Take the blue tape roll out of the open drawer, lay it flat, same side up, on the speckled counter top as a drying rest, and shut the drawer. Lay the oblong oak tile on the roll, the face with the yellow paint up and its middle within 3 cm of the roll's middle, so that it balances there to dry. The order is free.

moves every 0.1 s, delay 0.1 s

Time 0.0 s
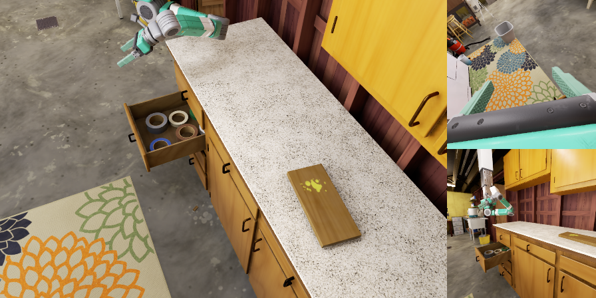C552 R401714532417553483489514598110e493726603

hold
R500499500
R500494500e500494500
R500488500e500488500
R500483500e500483500
R500479500e500480500
R500476500e500478499
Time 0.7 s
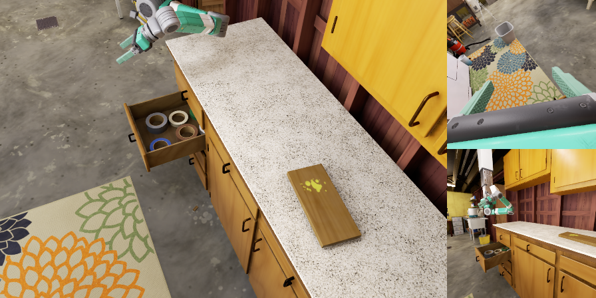C552 R401710532417553483489514598110e493722603

R500475500e500476499
R500476500e500476500
R500478500e500477500
R500478500e500478500
R500479500e500479500
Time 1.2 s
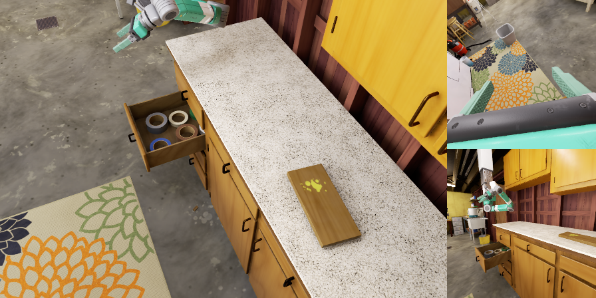C552 R401697532417553483489514598110e493709603

R500478500e500479500
R500480500e500480500
R500482500e500481500
R500480500e500480500
R500479500e500480500
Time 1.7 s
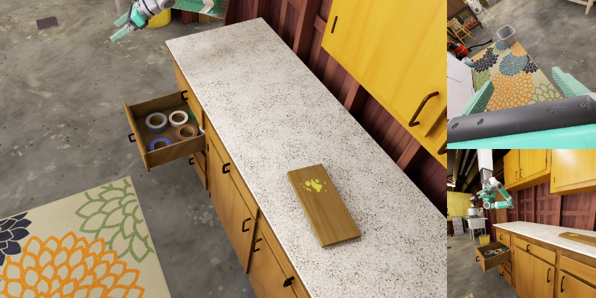C552 R401687532417553483489514598110e493698603

R500481500e500481500
R500482500e500482500
R500483500e500483500
R500483500e500483500
R500483500e500483500
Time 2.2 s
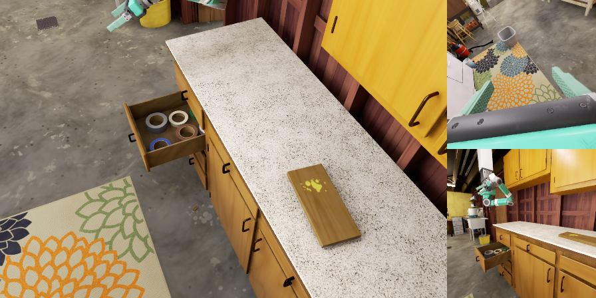C552 R401676532417553483489514598110e493688603

R500484500e500483500
R500483500e500483500
R500485500e500484500
R500490500e501487501
R500495500
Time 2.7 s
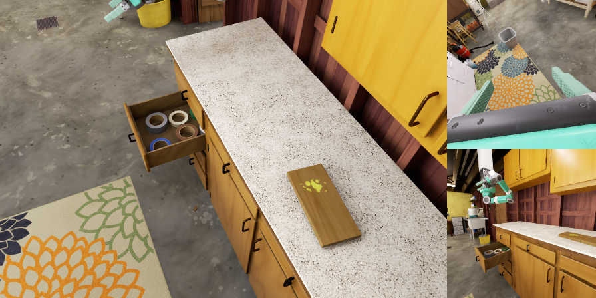C552 R401667532417553483489514598110e493679603

hold
hold
hold
hold
R500510499505493500460
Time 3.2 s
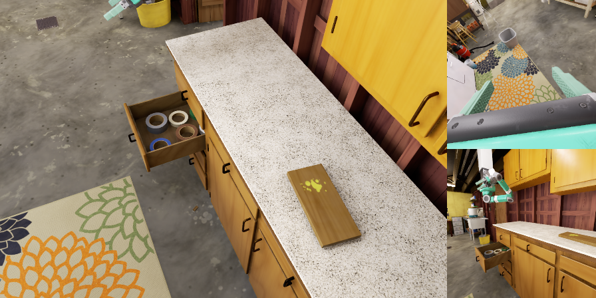C552 R401666532417553483489514598110e493678603

R501520498509487500460
R501525498511484501460
R501525498511484501460
R501525498511484501475
R501525498511484500500
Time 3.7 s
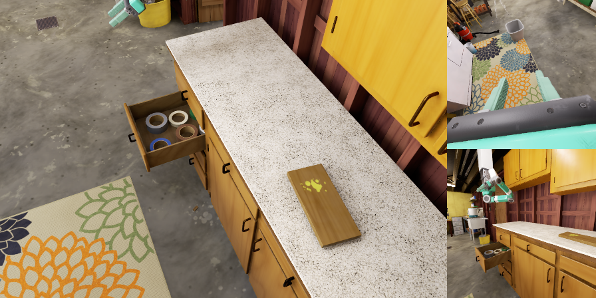C552 R401675531421555474468499595042e496677610

R502526498511484500500
R502528499511484500500
R502532499511484499500
R502536499511484498500
R502537500510484497500
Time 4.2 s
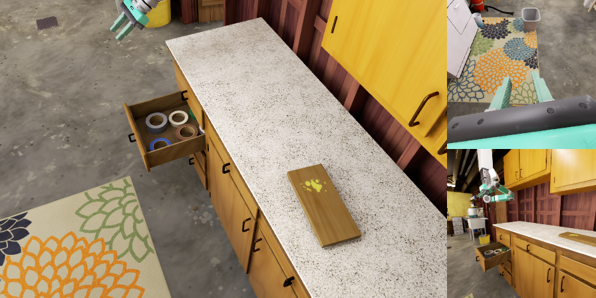C552 R402691530430561464442481579038e498672616

R503538501511484497500
R503537501511484497500
R503537501511484497500
R503538501510484496500
R504539502510484495500
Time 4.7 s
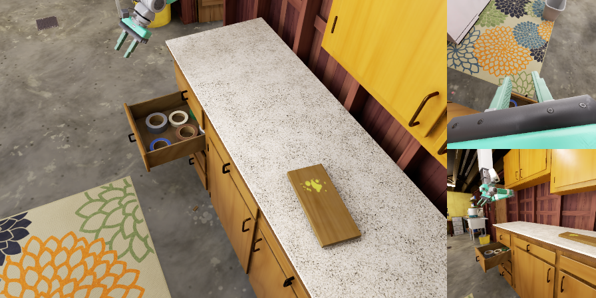C552 R403711530444572458421470554038e496660616

R504539503510484495500
R504540503510484494500
R504541504509484494500
R504542504509484494500
R505543505509483493500
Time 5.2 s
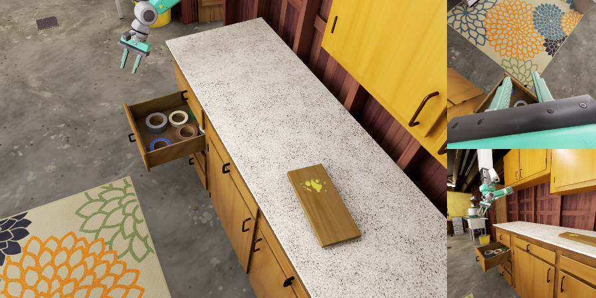C552 R405733531464584459407471523038e490653606

R505544505508483492500
R506545506507483492500
R506547507507483492500e485525473
R506547508507483493500e486527476
R506549508506483492500e484533476
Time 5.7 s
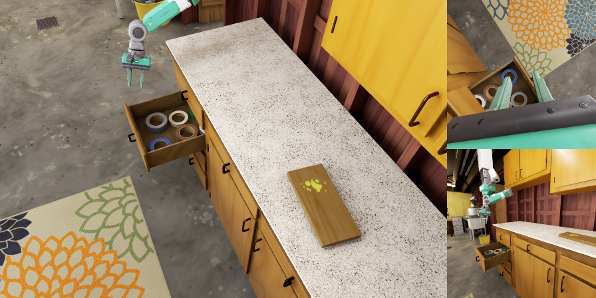C552 R408757534487593464402482490038e484664592

R506550510505483492500e483537478
R506550510503483492500
R507552511502483492500
R506553511502482492500e481541486
R507553512501482493500e480543490
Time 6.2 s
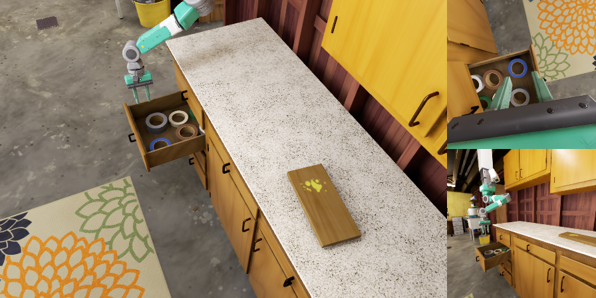C552 R411784539510595472409497459038e476684582

R507553513500482494500e481542494
R507553514499483495500
R507553513498483495500
R507552514497483496500
R506550514497483498500
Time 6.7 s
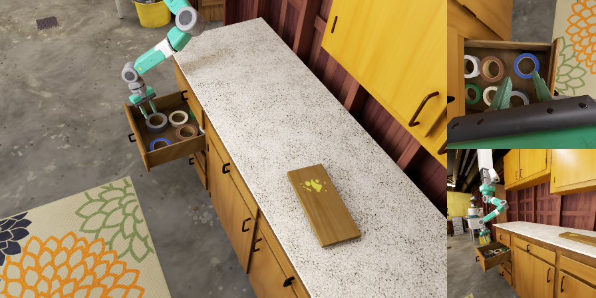C552 R415813546529593478428506431038e466708579

R506548514496482499500
R506545514495482500500
R505538512495484501500
R504531509496487501500e491522511
R502518505498493501500
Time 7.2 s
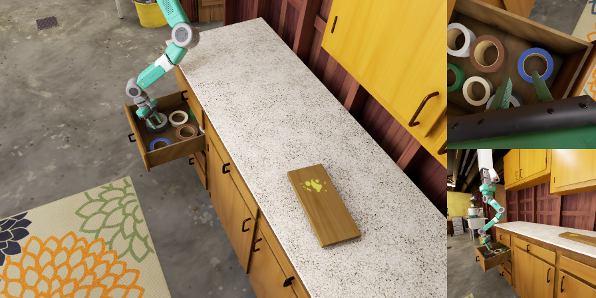C552 R418838553537591482453502412038e459729587

hold
hold
R499499500500500500500
hold
R500502500
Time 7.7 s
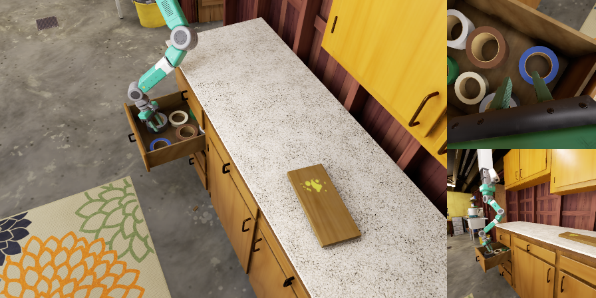C552 R419842554537591483459500409038e457731588

R501515500
R502530500500501499500
R504541500499502499500
R506544499499502499500
R509541497
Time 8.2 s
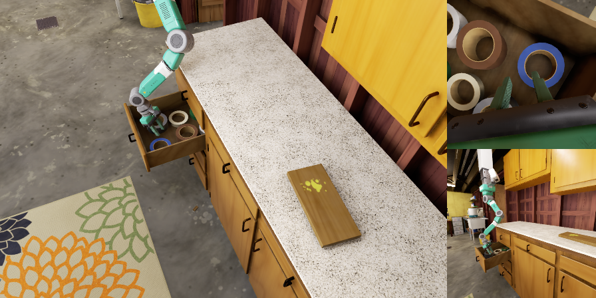C552 R420853554538591482458500409038e452738590

R510534496
R510524495
R507516497
R503508498
hold
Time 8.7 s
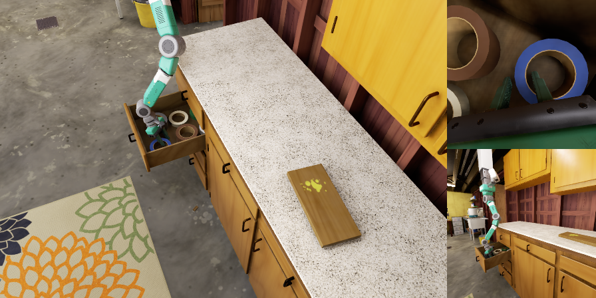C552 R425870552539590482457500410038e442746594

R500500500
hold
R500500500500500500462
hold
hold
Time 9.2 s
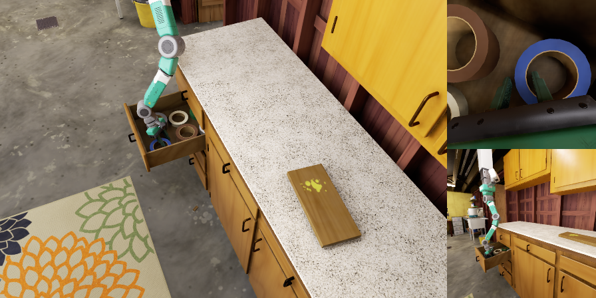C552 R425870552538590482457500410034e441746594

hold
hold
hold
R500492500
R500483500
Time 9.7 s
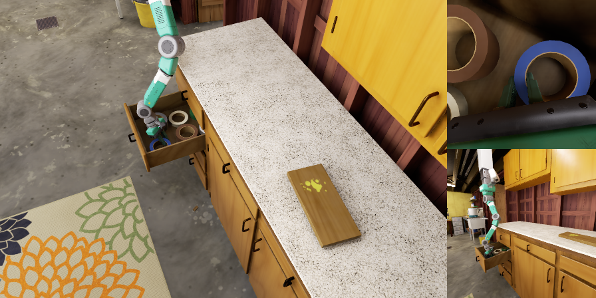C552 R425870552538590482457500410019e441746594

R501474499
R500468500e523480491
R500461499e525476489
R501455499e526473490
R502451499e527472492
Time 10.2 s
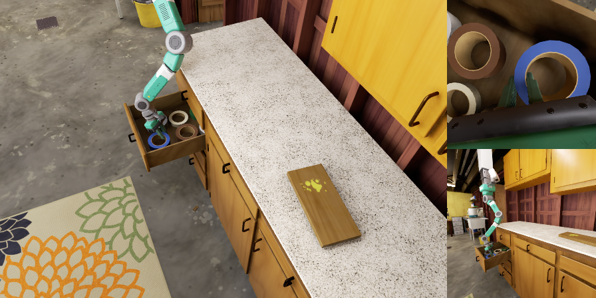C552 R425856552538590481457500410019e452737591

R503447496500501500500e527469492
R505446492500505500500e526465491
R508446490500511500500e526459491
R510448487500514500500
R512448485500516500500
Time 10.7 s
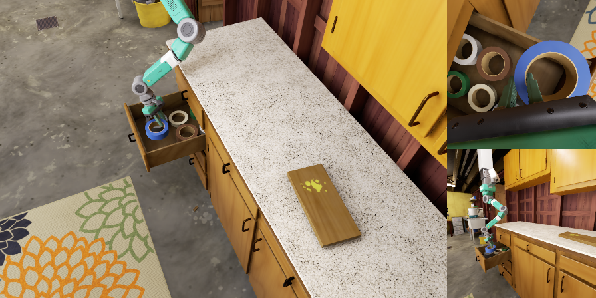C552 R426831550537591479452500412019e467719587

R512449484500516500500
R513448484500516499500e519449499
R512448483500516500500e517446501
R513448483500516500500e517446506
R513449485500516500500e514448509
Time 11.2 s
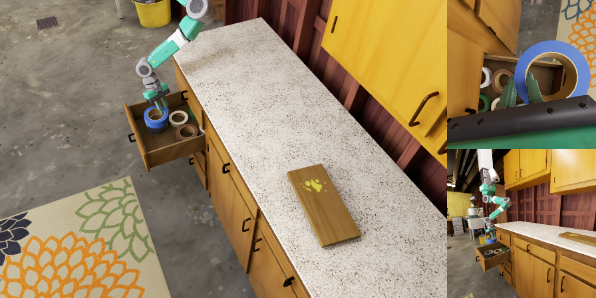C552 R433803543530590469428500430019e479693586

R513448484500517500500e513445513
R514449482500517500500e508445514
R516451480499516500500e511454521
R520457476499516501500e513468526
R527464471500516500500e516482528
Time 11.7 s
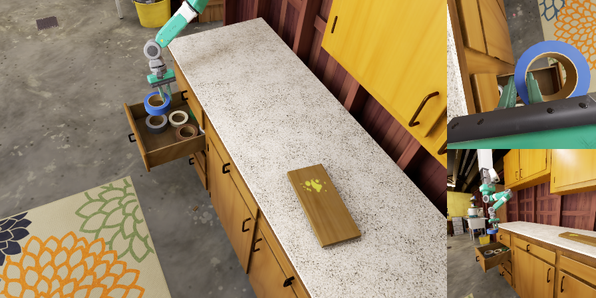C552 R441773533518590461409500458019e485665594

R530475468500515500500
R532485467499515500500e508496514
R529495469499513500500e508509509
R525501474499511500500
R520503479499509500500
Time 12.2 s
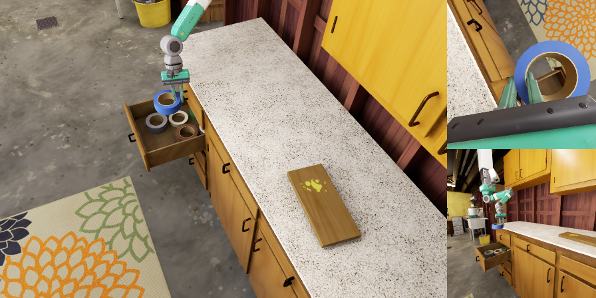C552 R456762518507591458401500484019e490661603

R516503484500507500500
R511502489500505500500
R507501492500503500500
R504501496
R501500499500501501500
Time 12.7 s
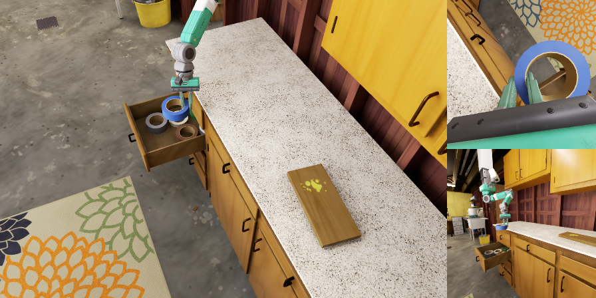C552 R464763510502591458400501496019e490664602

hold
hold
hold
B506500506
B517500516
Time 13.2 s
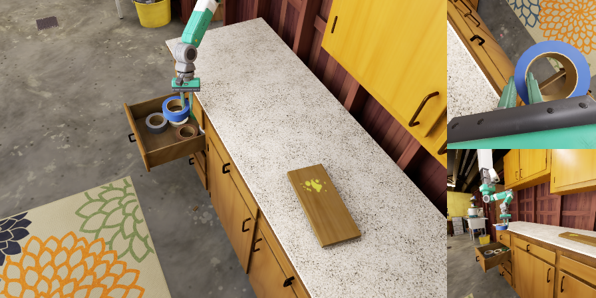C552 R464764509501591458400500497019e491664602

B530500527
B541499537
B550498546
B557496552
B561493556
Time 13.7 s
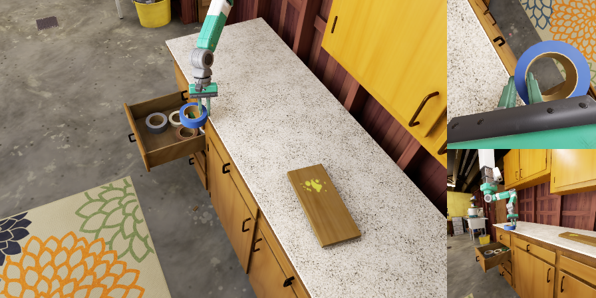C552 R487764500506591458401500486019e503664595

B564490559
B562487558
B558485555
B552485550
B545485544
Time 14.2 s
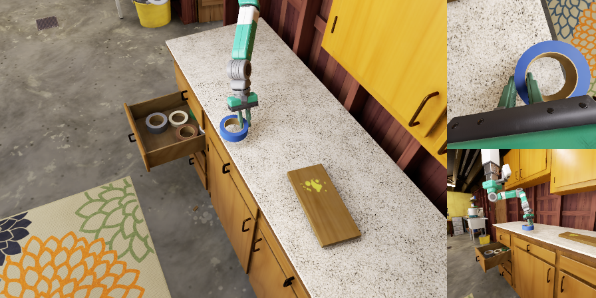C552 R527764486515591460406500465019e522664582

B535486535
B524490525
B513495514
hold
hold
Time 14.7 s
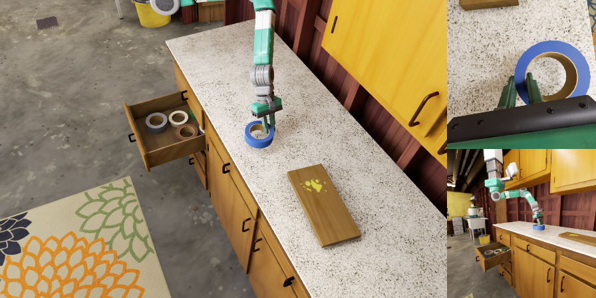C552 R549763481519591462411500454019e532664576

hold
hold
hold
R501510500
R502519500
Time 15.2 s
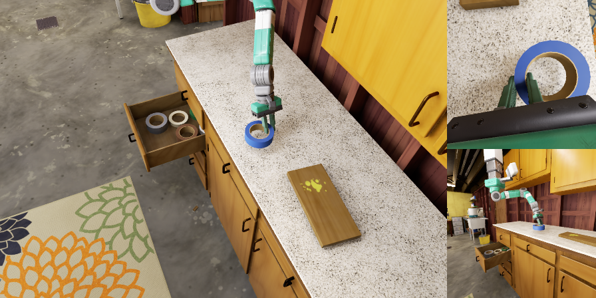C552 R548764481519591462411500454019e532664576

R501521500500499500500
R501517500
R501512500
R501508501
hold
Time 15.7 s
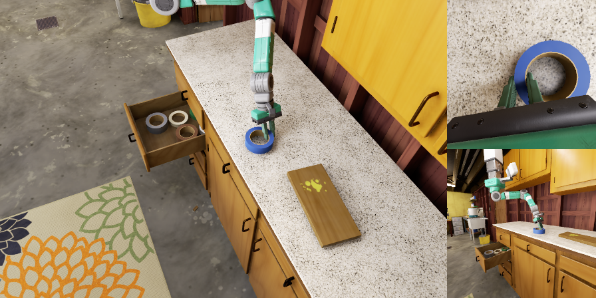C552 R549773481520591463412500453019e532671574

hold
hold
R500500500
hold
hold
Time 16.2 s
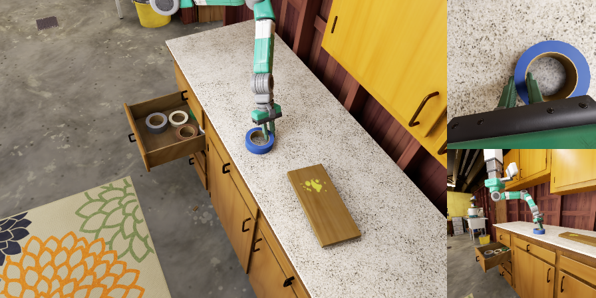C552 R549773481520590462412500453019e533671574

hold
R500500500500500500533
hold
hold
hold
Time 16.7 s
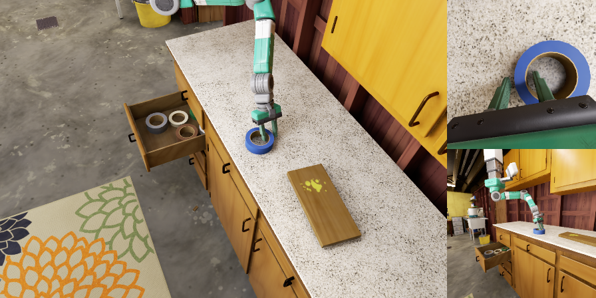C552 R549773481520590462412500453051e532671574

hold
hold
R500485500
R500470500
R504462495501502498500
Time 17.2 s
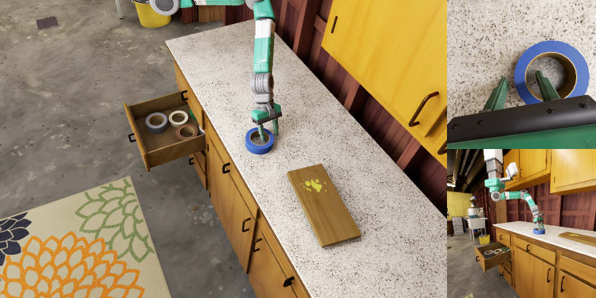C552 R549771481520590462412500453052e532670575

R508464490501504496500
R511473484502508492500
R514485483503511489500
R516491480504513488500
R517493481504513487500
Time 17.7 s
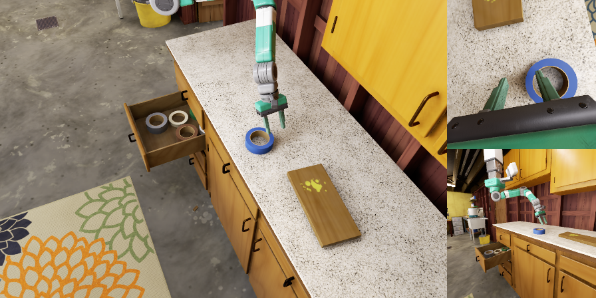C552 R553756475525589462408511463052e531660572

R516495480503513487500
R516496480503513487500
R516497479503513487500
R516498479503513487500
R516499479504512487500
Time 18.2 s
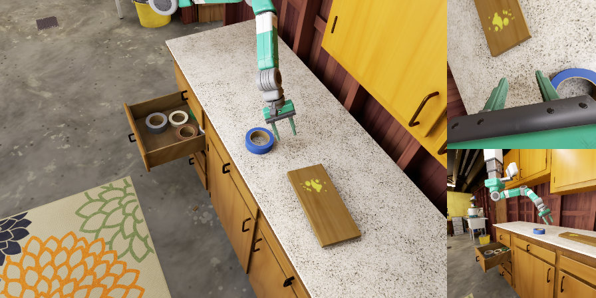C552 R562753465537584461407535488052e529661562

R517500479504513487500e498514485
R516501479503513488500e499517488
R516501480503512488500e496511486
R516501478503513487500e495511482
R516501479503513487500e496514485
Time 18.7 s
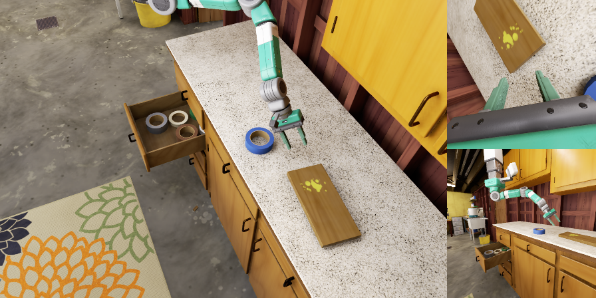C552 R571753453545578457417555512052e527667553

R515502480503513487500e497518489
R515502479503513487500e496518487
R516502479503512487500e494517485
R516502478503512487500e493519485
R514503480503512488500
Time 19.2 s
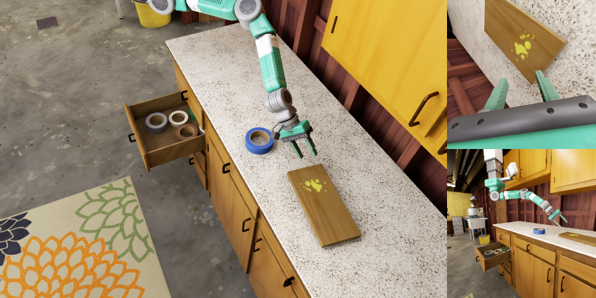C552 R580754442552569450438571534052e525675545

R514503481503512489500e492520486
R509502488502507493500e494513493
Re498505497
hold
R500500500499500500500
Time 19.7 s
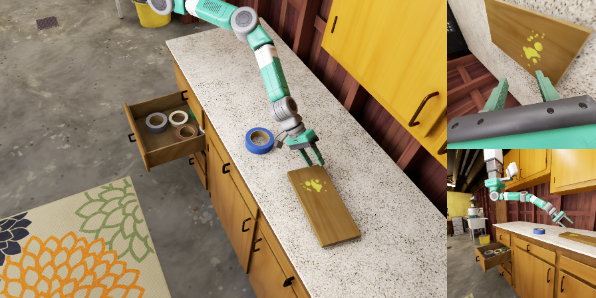C552 R585755435554564445456577546052e522683539

hold
hold
R500512499
R500523499
R500526499
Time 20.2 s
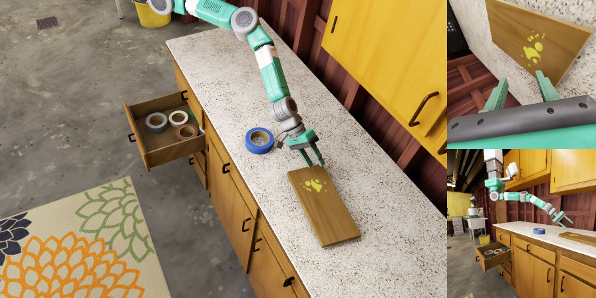C552 R586757435554563445456577545052e521684539

R501521499
R500516499e496517497
R499512499e497515500
R493510501501498500500
R485510502501496501500
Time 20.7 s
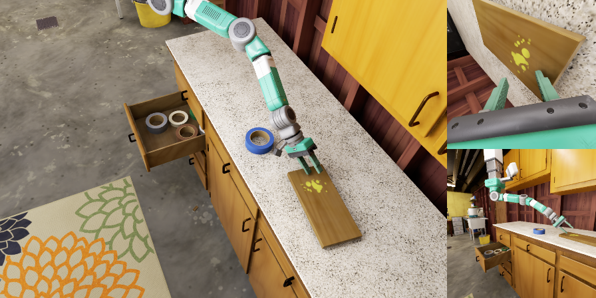C552 R586765434554563444456578545051e519692537

R474510502501494501500
R470510503501493501500
R464510503500491501500
R458510502500489501500
R452510501501489501500e492496488
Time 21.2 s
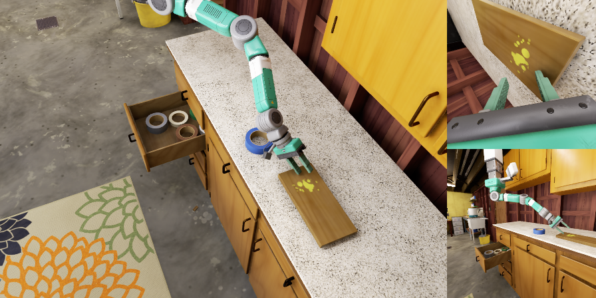C552 R577765434560563450452578541051e520691538

R452510502501488501500e489497483
R454510503501488501500
R451510503501488502500
R449510503501488502500
R452510503500489502500
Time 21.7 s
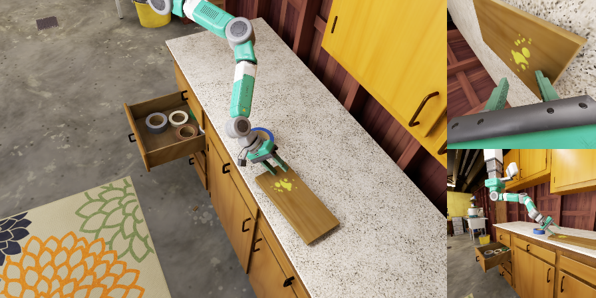C552 R553765434571562466444578527051e515689531

R456510502500490502500
R463510503501491502500
R468510503501493502500
R474510503501495502500
R483510503
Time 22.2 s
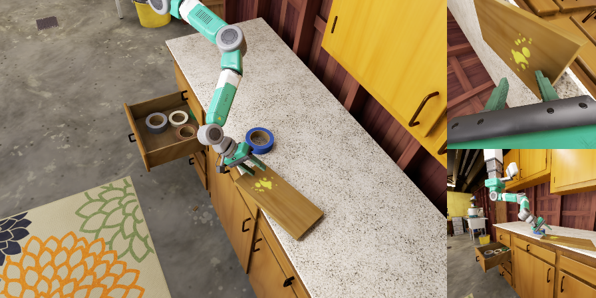C552 R534765434576562480440579516050e507691522

R490510502
hold
hold
R496499502
R495488501500501502500
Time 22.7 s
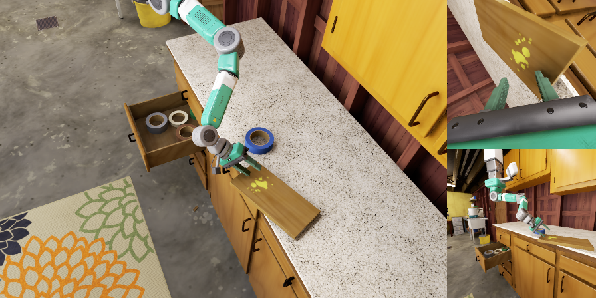C552 R531765434577562482440579515050e506691520

R490481499499500497500
R480482497498499491500
R469493497497499487500
R467499497496499485500
R465503497496499484500
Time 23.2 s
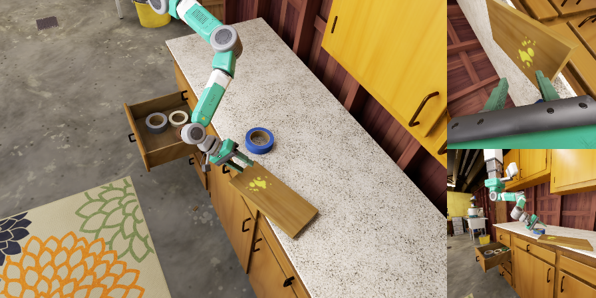C552 R522759434582553481448585513052e503689517

R465504498496499483500
R466508498496499482500
R470513498496499483500e456522480
R480521498496499483500e453526484
R490527498496499484500
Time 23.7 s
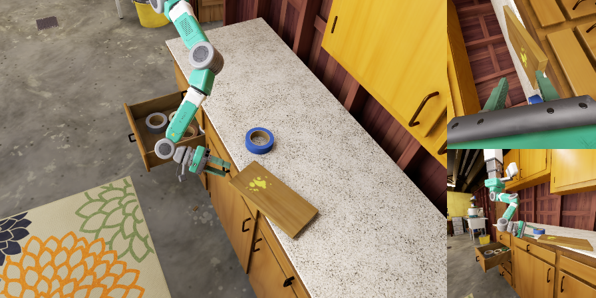C552 R505763432595524479476597505052e484698506

R499528499497499486500
R503525499497499488500
R503515499498500493500
hold
hold
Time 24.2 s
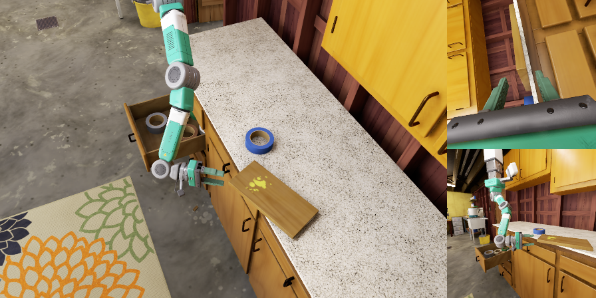C552 R503775431598500480500600500052e463717505

R501500500501500500500
hold
R500500500500500500500
R502501500
R512500497500501500500
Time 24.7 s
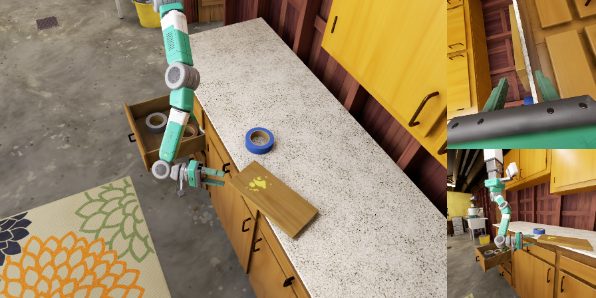C552 R503774431598500480500600500052e463717505

R523500494
R528500492500502500500
R527501492
R523500494500502500500
R515500495
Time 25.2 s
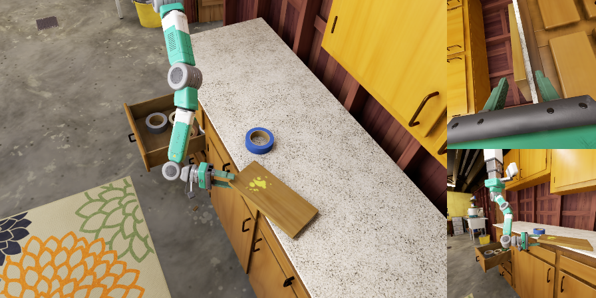C552 R514774428598500478500600500052e465718506

R508500497
R502501499
hold
hold
R500500500500500500460
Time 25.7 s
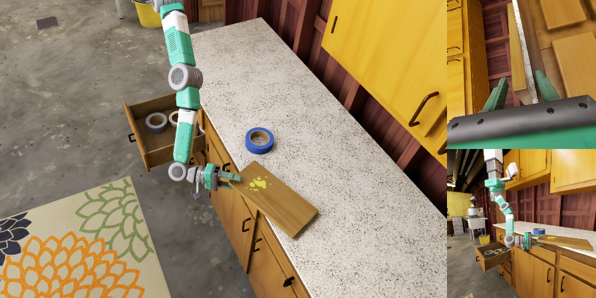C552 R518775427597500477500600500052e466719507

R500500500500500500460
R500500500500500500460
R500500500500500500472
hold
hold
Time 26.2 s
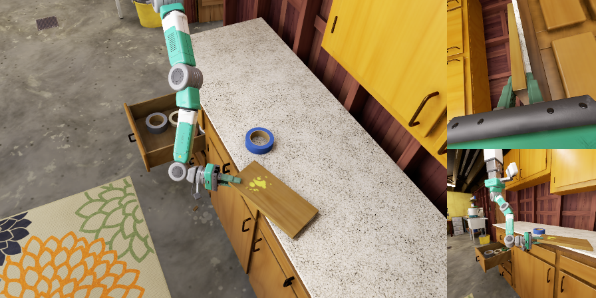C552 R518775427597500477500600500020e466719507

hold
hold
R500494500500499500500
R500487500
R501480500500497500500
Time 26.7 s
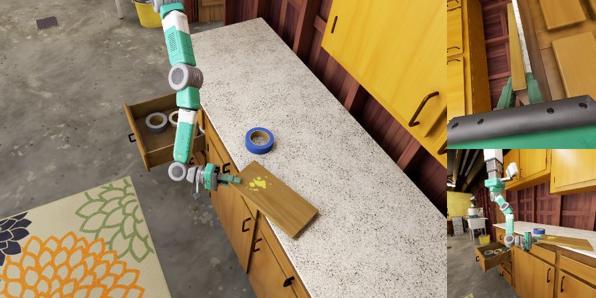C552 R518774427597500477500600500020e467718507

R502474500499496498500
R501470499498496496500
R501470498498497496500
R501476497
R501481496499498497500
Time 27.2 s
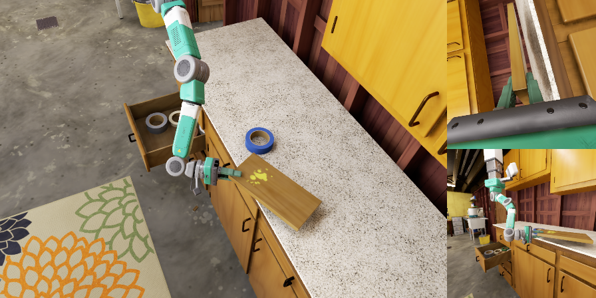C552 R518763427599503483497600501020e473707504

R501489497
hold
hold
R501498500498500496500
R500498500498500495500
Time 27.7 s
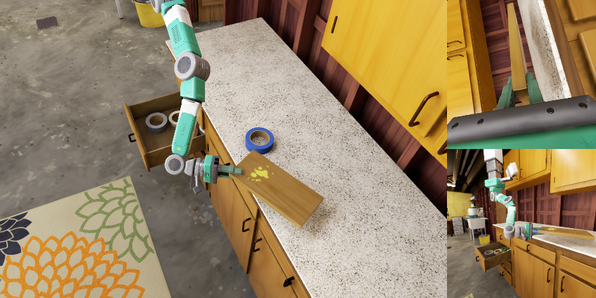C552 R518758426599503485497600501020e473705503

R500498500
hold
hold
R500498500498500496500
R500498500 B497501501
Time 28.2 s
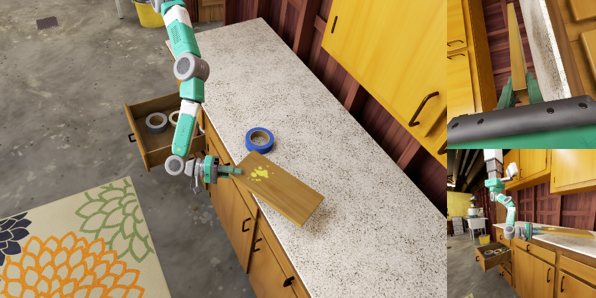C552 R518758426599501485499600501020e473706503

B489505503
B477511505
B465517508
B455522510
B449526512
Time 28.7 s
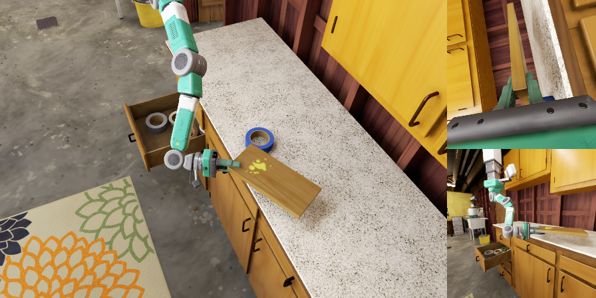C552 R517758436599500486500600500020e469706513

R500498501 B446528513
B445528513
B448528512
B453526511
B461521510
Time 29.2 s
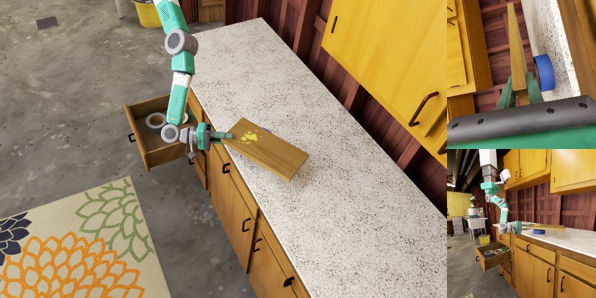C552 R510758470600501491499600500020e460706544

B471517507
B482511504
B493504502
hold
R502497499499500496500
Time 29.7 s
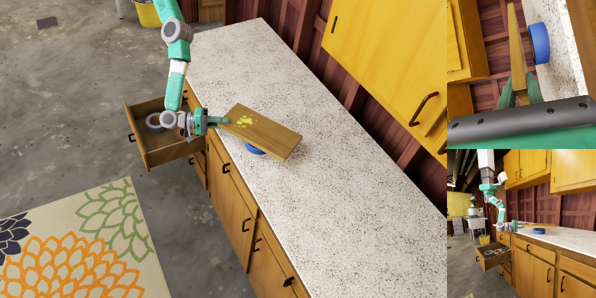C552 R507758487600501493499600500020e455706559

hold
hold
hold
R501504499
R501509499
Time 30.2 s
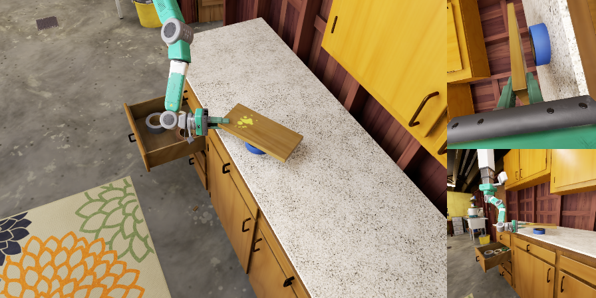C552 R508758486600500493500600500020e455706559

R500513500
R502512500
R501510500
R501506500
hold
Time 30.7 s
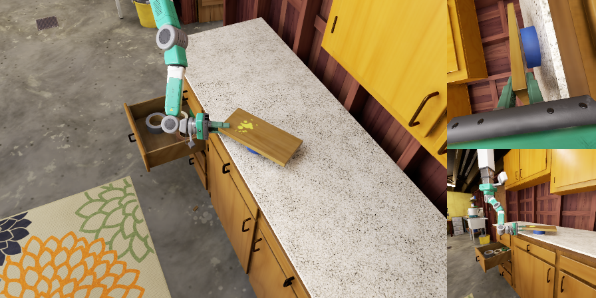C552 R508765486600500493500600500020e448714560

hold
hold
R500499500500500501520
hold
R500500501
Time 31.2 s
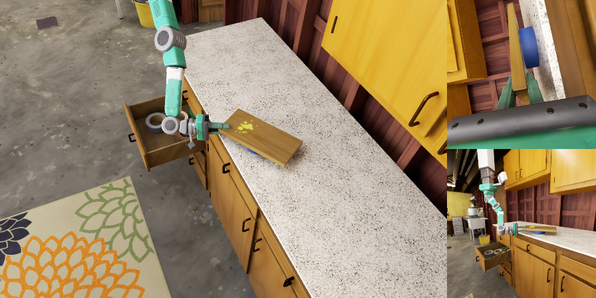C552 R508765486600500493500600500029e448715560

hold
hold
hold
hold
R485501500500503500500
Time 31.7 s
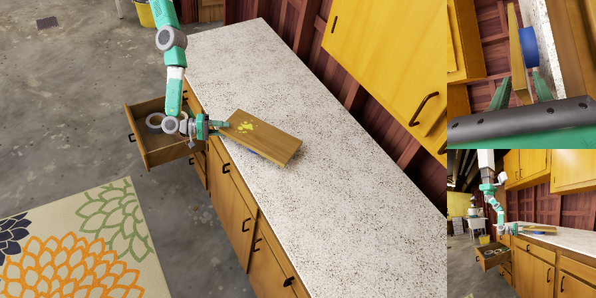C552 R508765486600500493500600500040e448715560

R468501501500506500500
R456501502500508500500
R451503503500509501500
R449510506502508504500
R450518510503506507500
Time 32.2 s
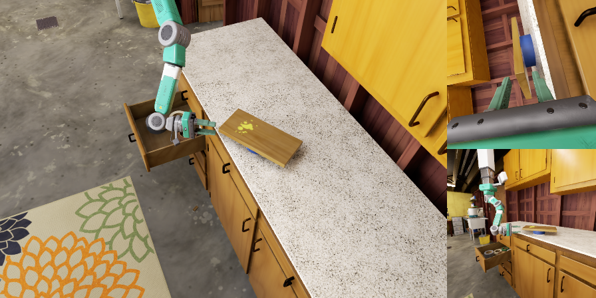C552 R491766486598501482499600500040e452708558

R451525513504504510500
R454528514505503511500
R455530515505503512500
R455531516505503512500
R455530515505503512500
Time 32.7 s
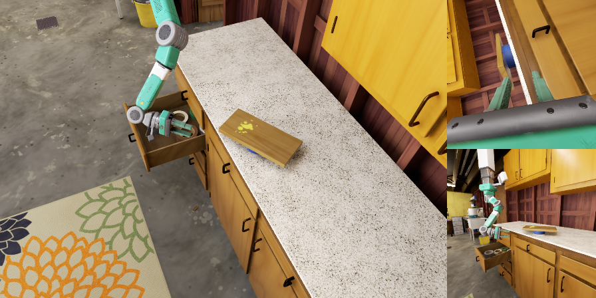C552 R466779493595519474482598508040e449709558

R454530515505503511500
R454530515505503511500
R454531516505503512500
R455529516505503512500
R454529516505503512500
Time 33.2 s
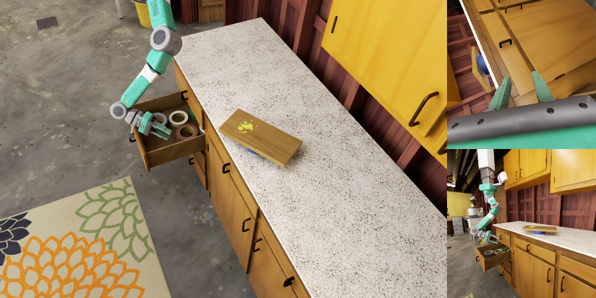C552 R441795501587541472463591517040e442715558

R453530516505504512500
R455529515505504512500
R455529516505503512500
R453529516504503512500e483517507
R453530516504503512500e482518509
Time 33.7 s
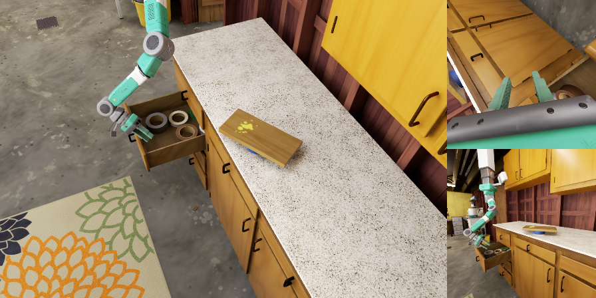C552 R416811509574561472445579528040e433723560

R454530516505504512500
R454530515505504512500
R456533515505504512500
R462539513505503512500
R471545511505503512500
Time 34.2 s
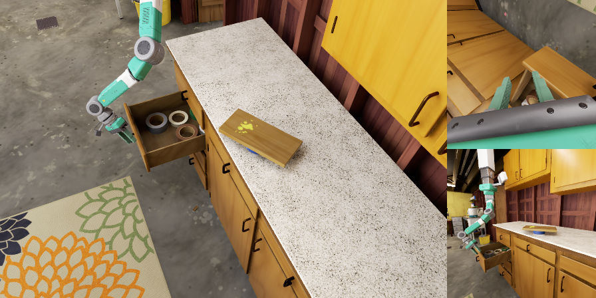C552 R392827517557578473432563538040e421731564

R482551507505504513500
R493552504504504512500
R507544505503503509500
R517531509502502507500
R522517509
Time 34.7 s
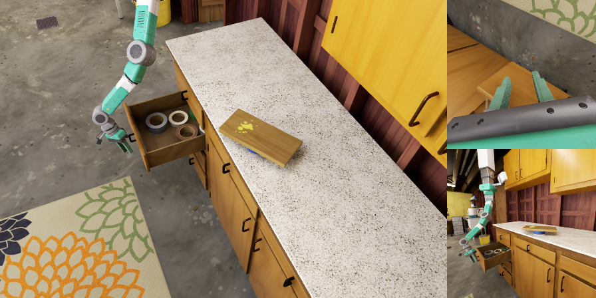C552 R384852521539589478424545546040e411741573

R520506507500500501500
R518502507500497499500
R523501508499495496500
R533502511499492494500
R542502514499489492500
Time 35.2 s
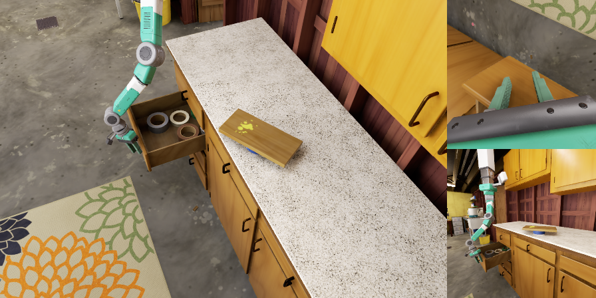C552 R394857525539590479422544544040e421743575

R551503517498486490500
R557503519498485488500
R562503521498484488500
R562503522498483488500
R561502522498484488500
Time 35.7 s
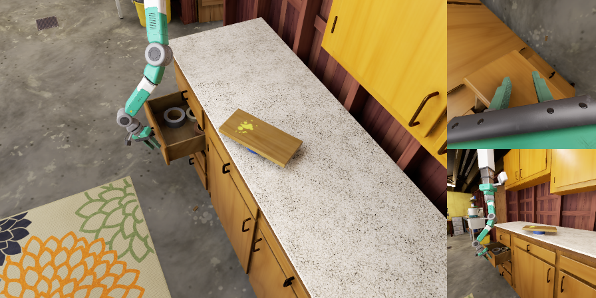C552 R419858535557581488422558524040e430746578

R560502522498484488500
R559502523498484488500
R556502522498485488500
R548502520498487490500
R540501517498488492500
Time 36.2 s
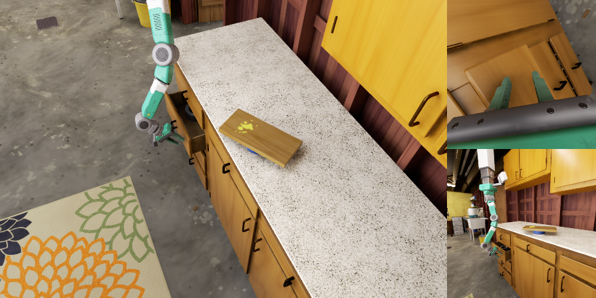C552 R446859545573569502431573503040e436749584

R530501513498491494500
R521501510499494495500
R514501508
R508500505
R506499501
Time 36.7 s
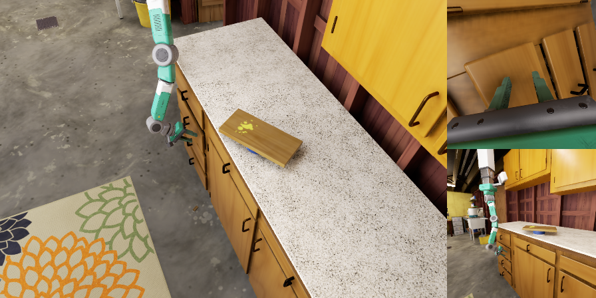C552 R464860553579559514442581490040e435752587

R504500500
R505500501
R506500501
hold
hold
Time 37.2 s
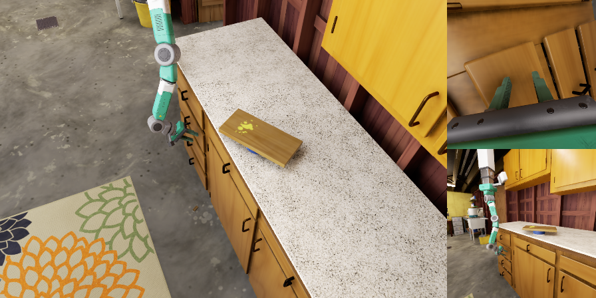C552 R465860553579559513441580490039e437751587

R493498496
R481495490
R466494485
R463493484
R467494486
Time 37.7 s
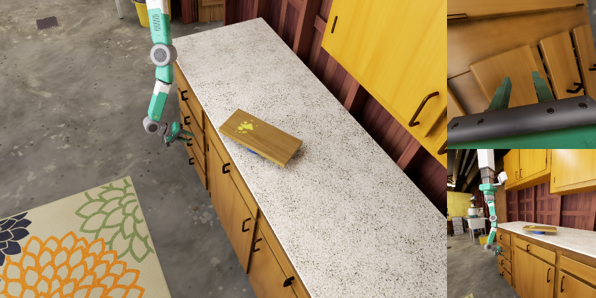C552 R459858550579559514442581490040e431751585

R475495488
R486497494
hold
hold
hold
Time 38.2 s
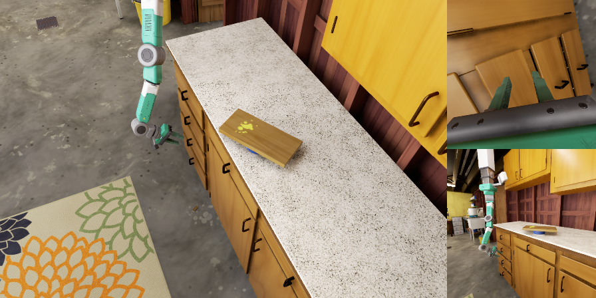C552 R447856545579559513442581490040e419751583

hold
hold
hold
hold
hold
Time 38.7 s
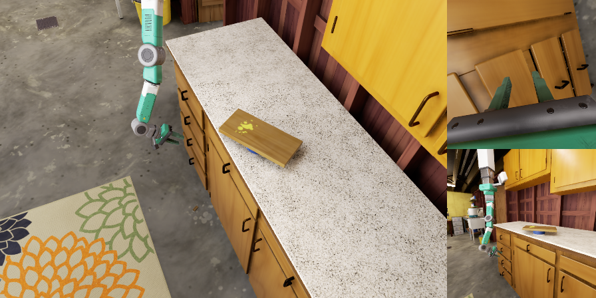C552 R447856545579559513442581490040e420751583

hold
hold
hold
hold
hold
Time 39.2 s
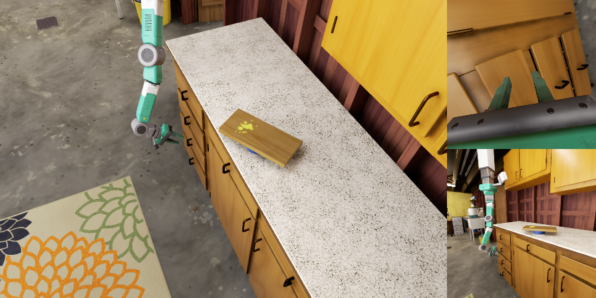C552 R447856545579559513442581490040e420751583

hold
hold
hold
hold
hold
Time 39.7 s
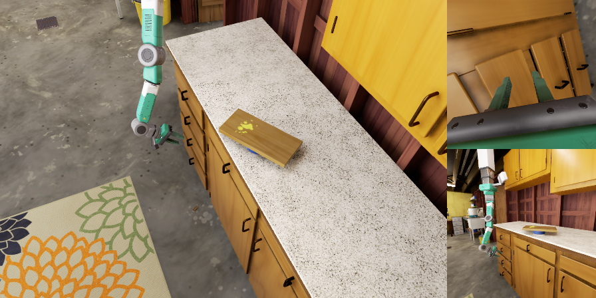C552 R447856545579559513442581490040e420751583

done
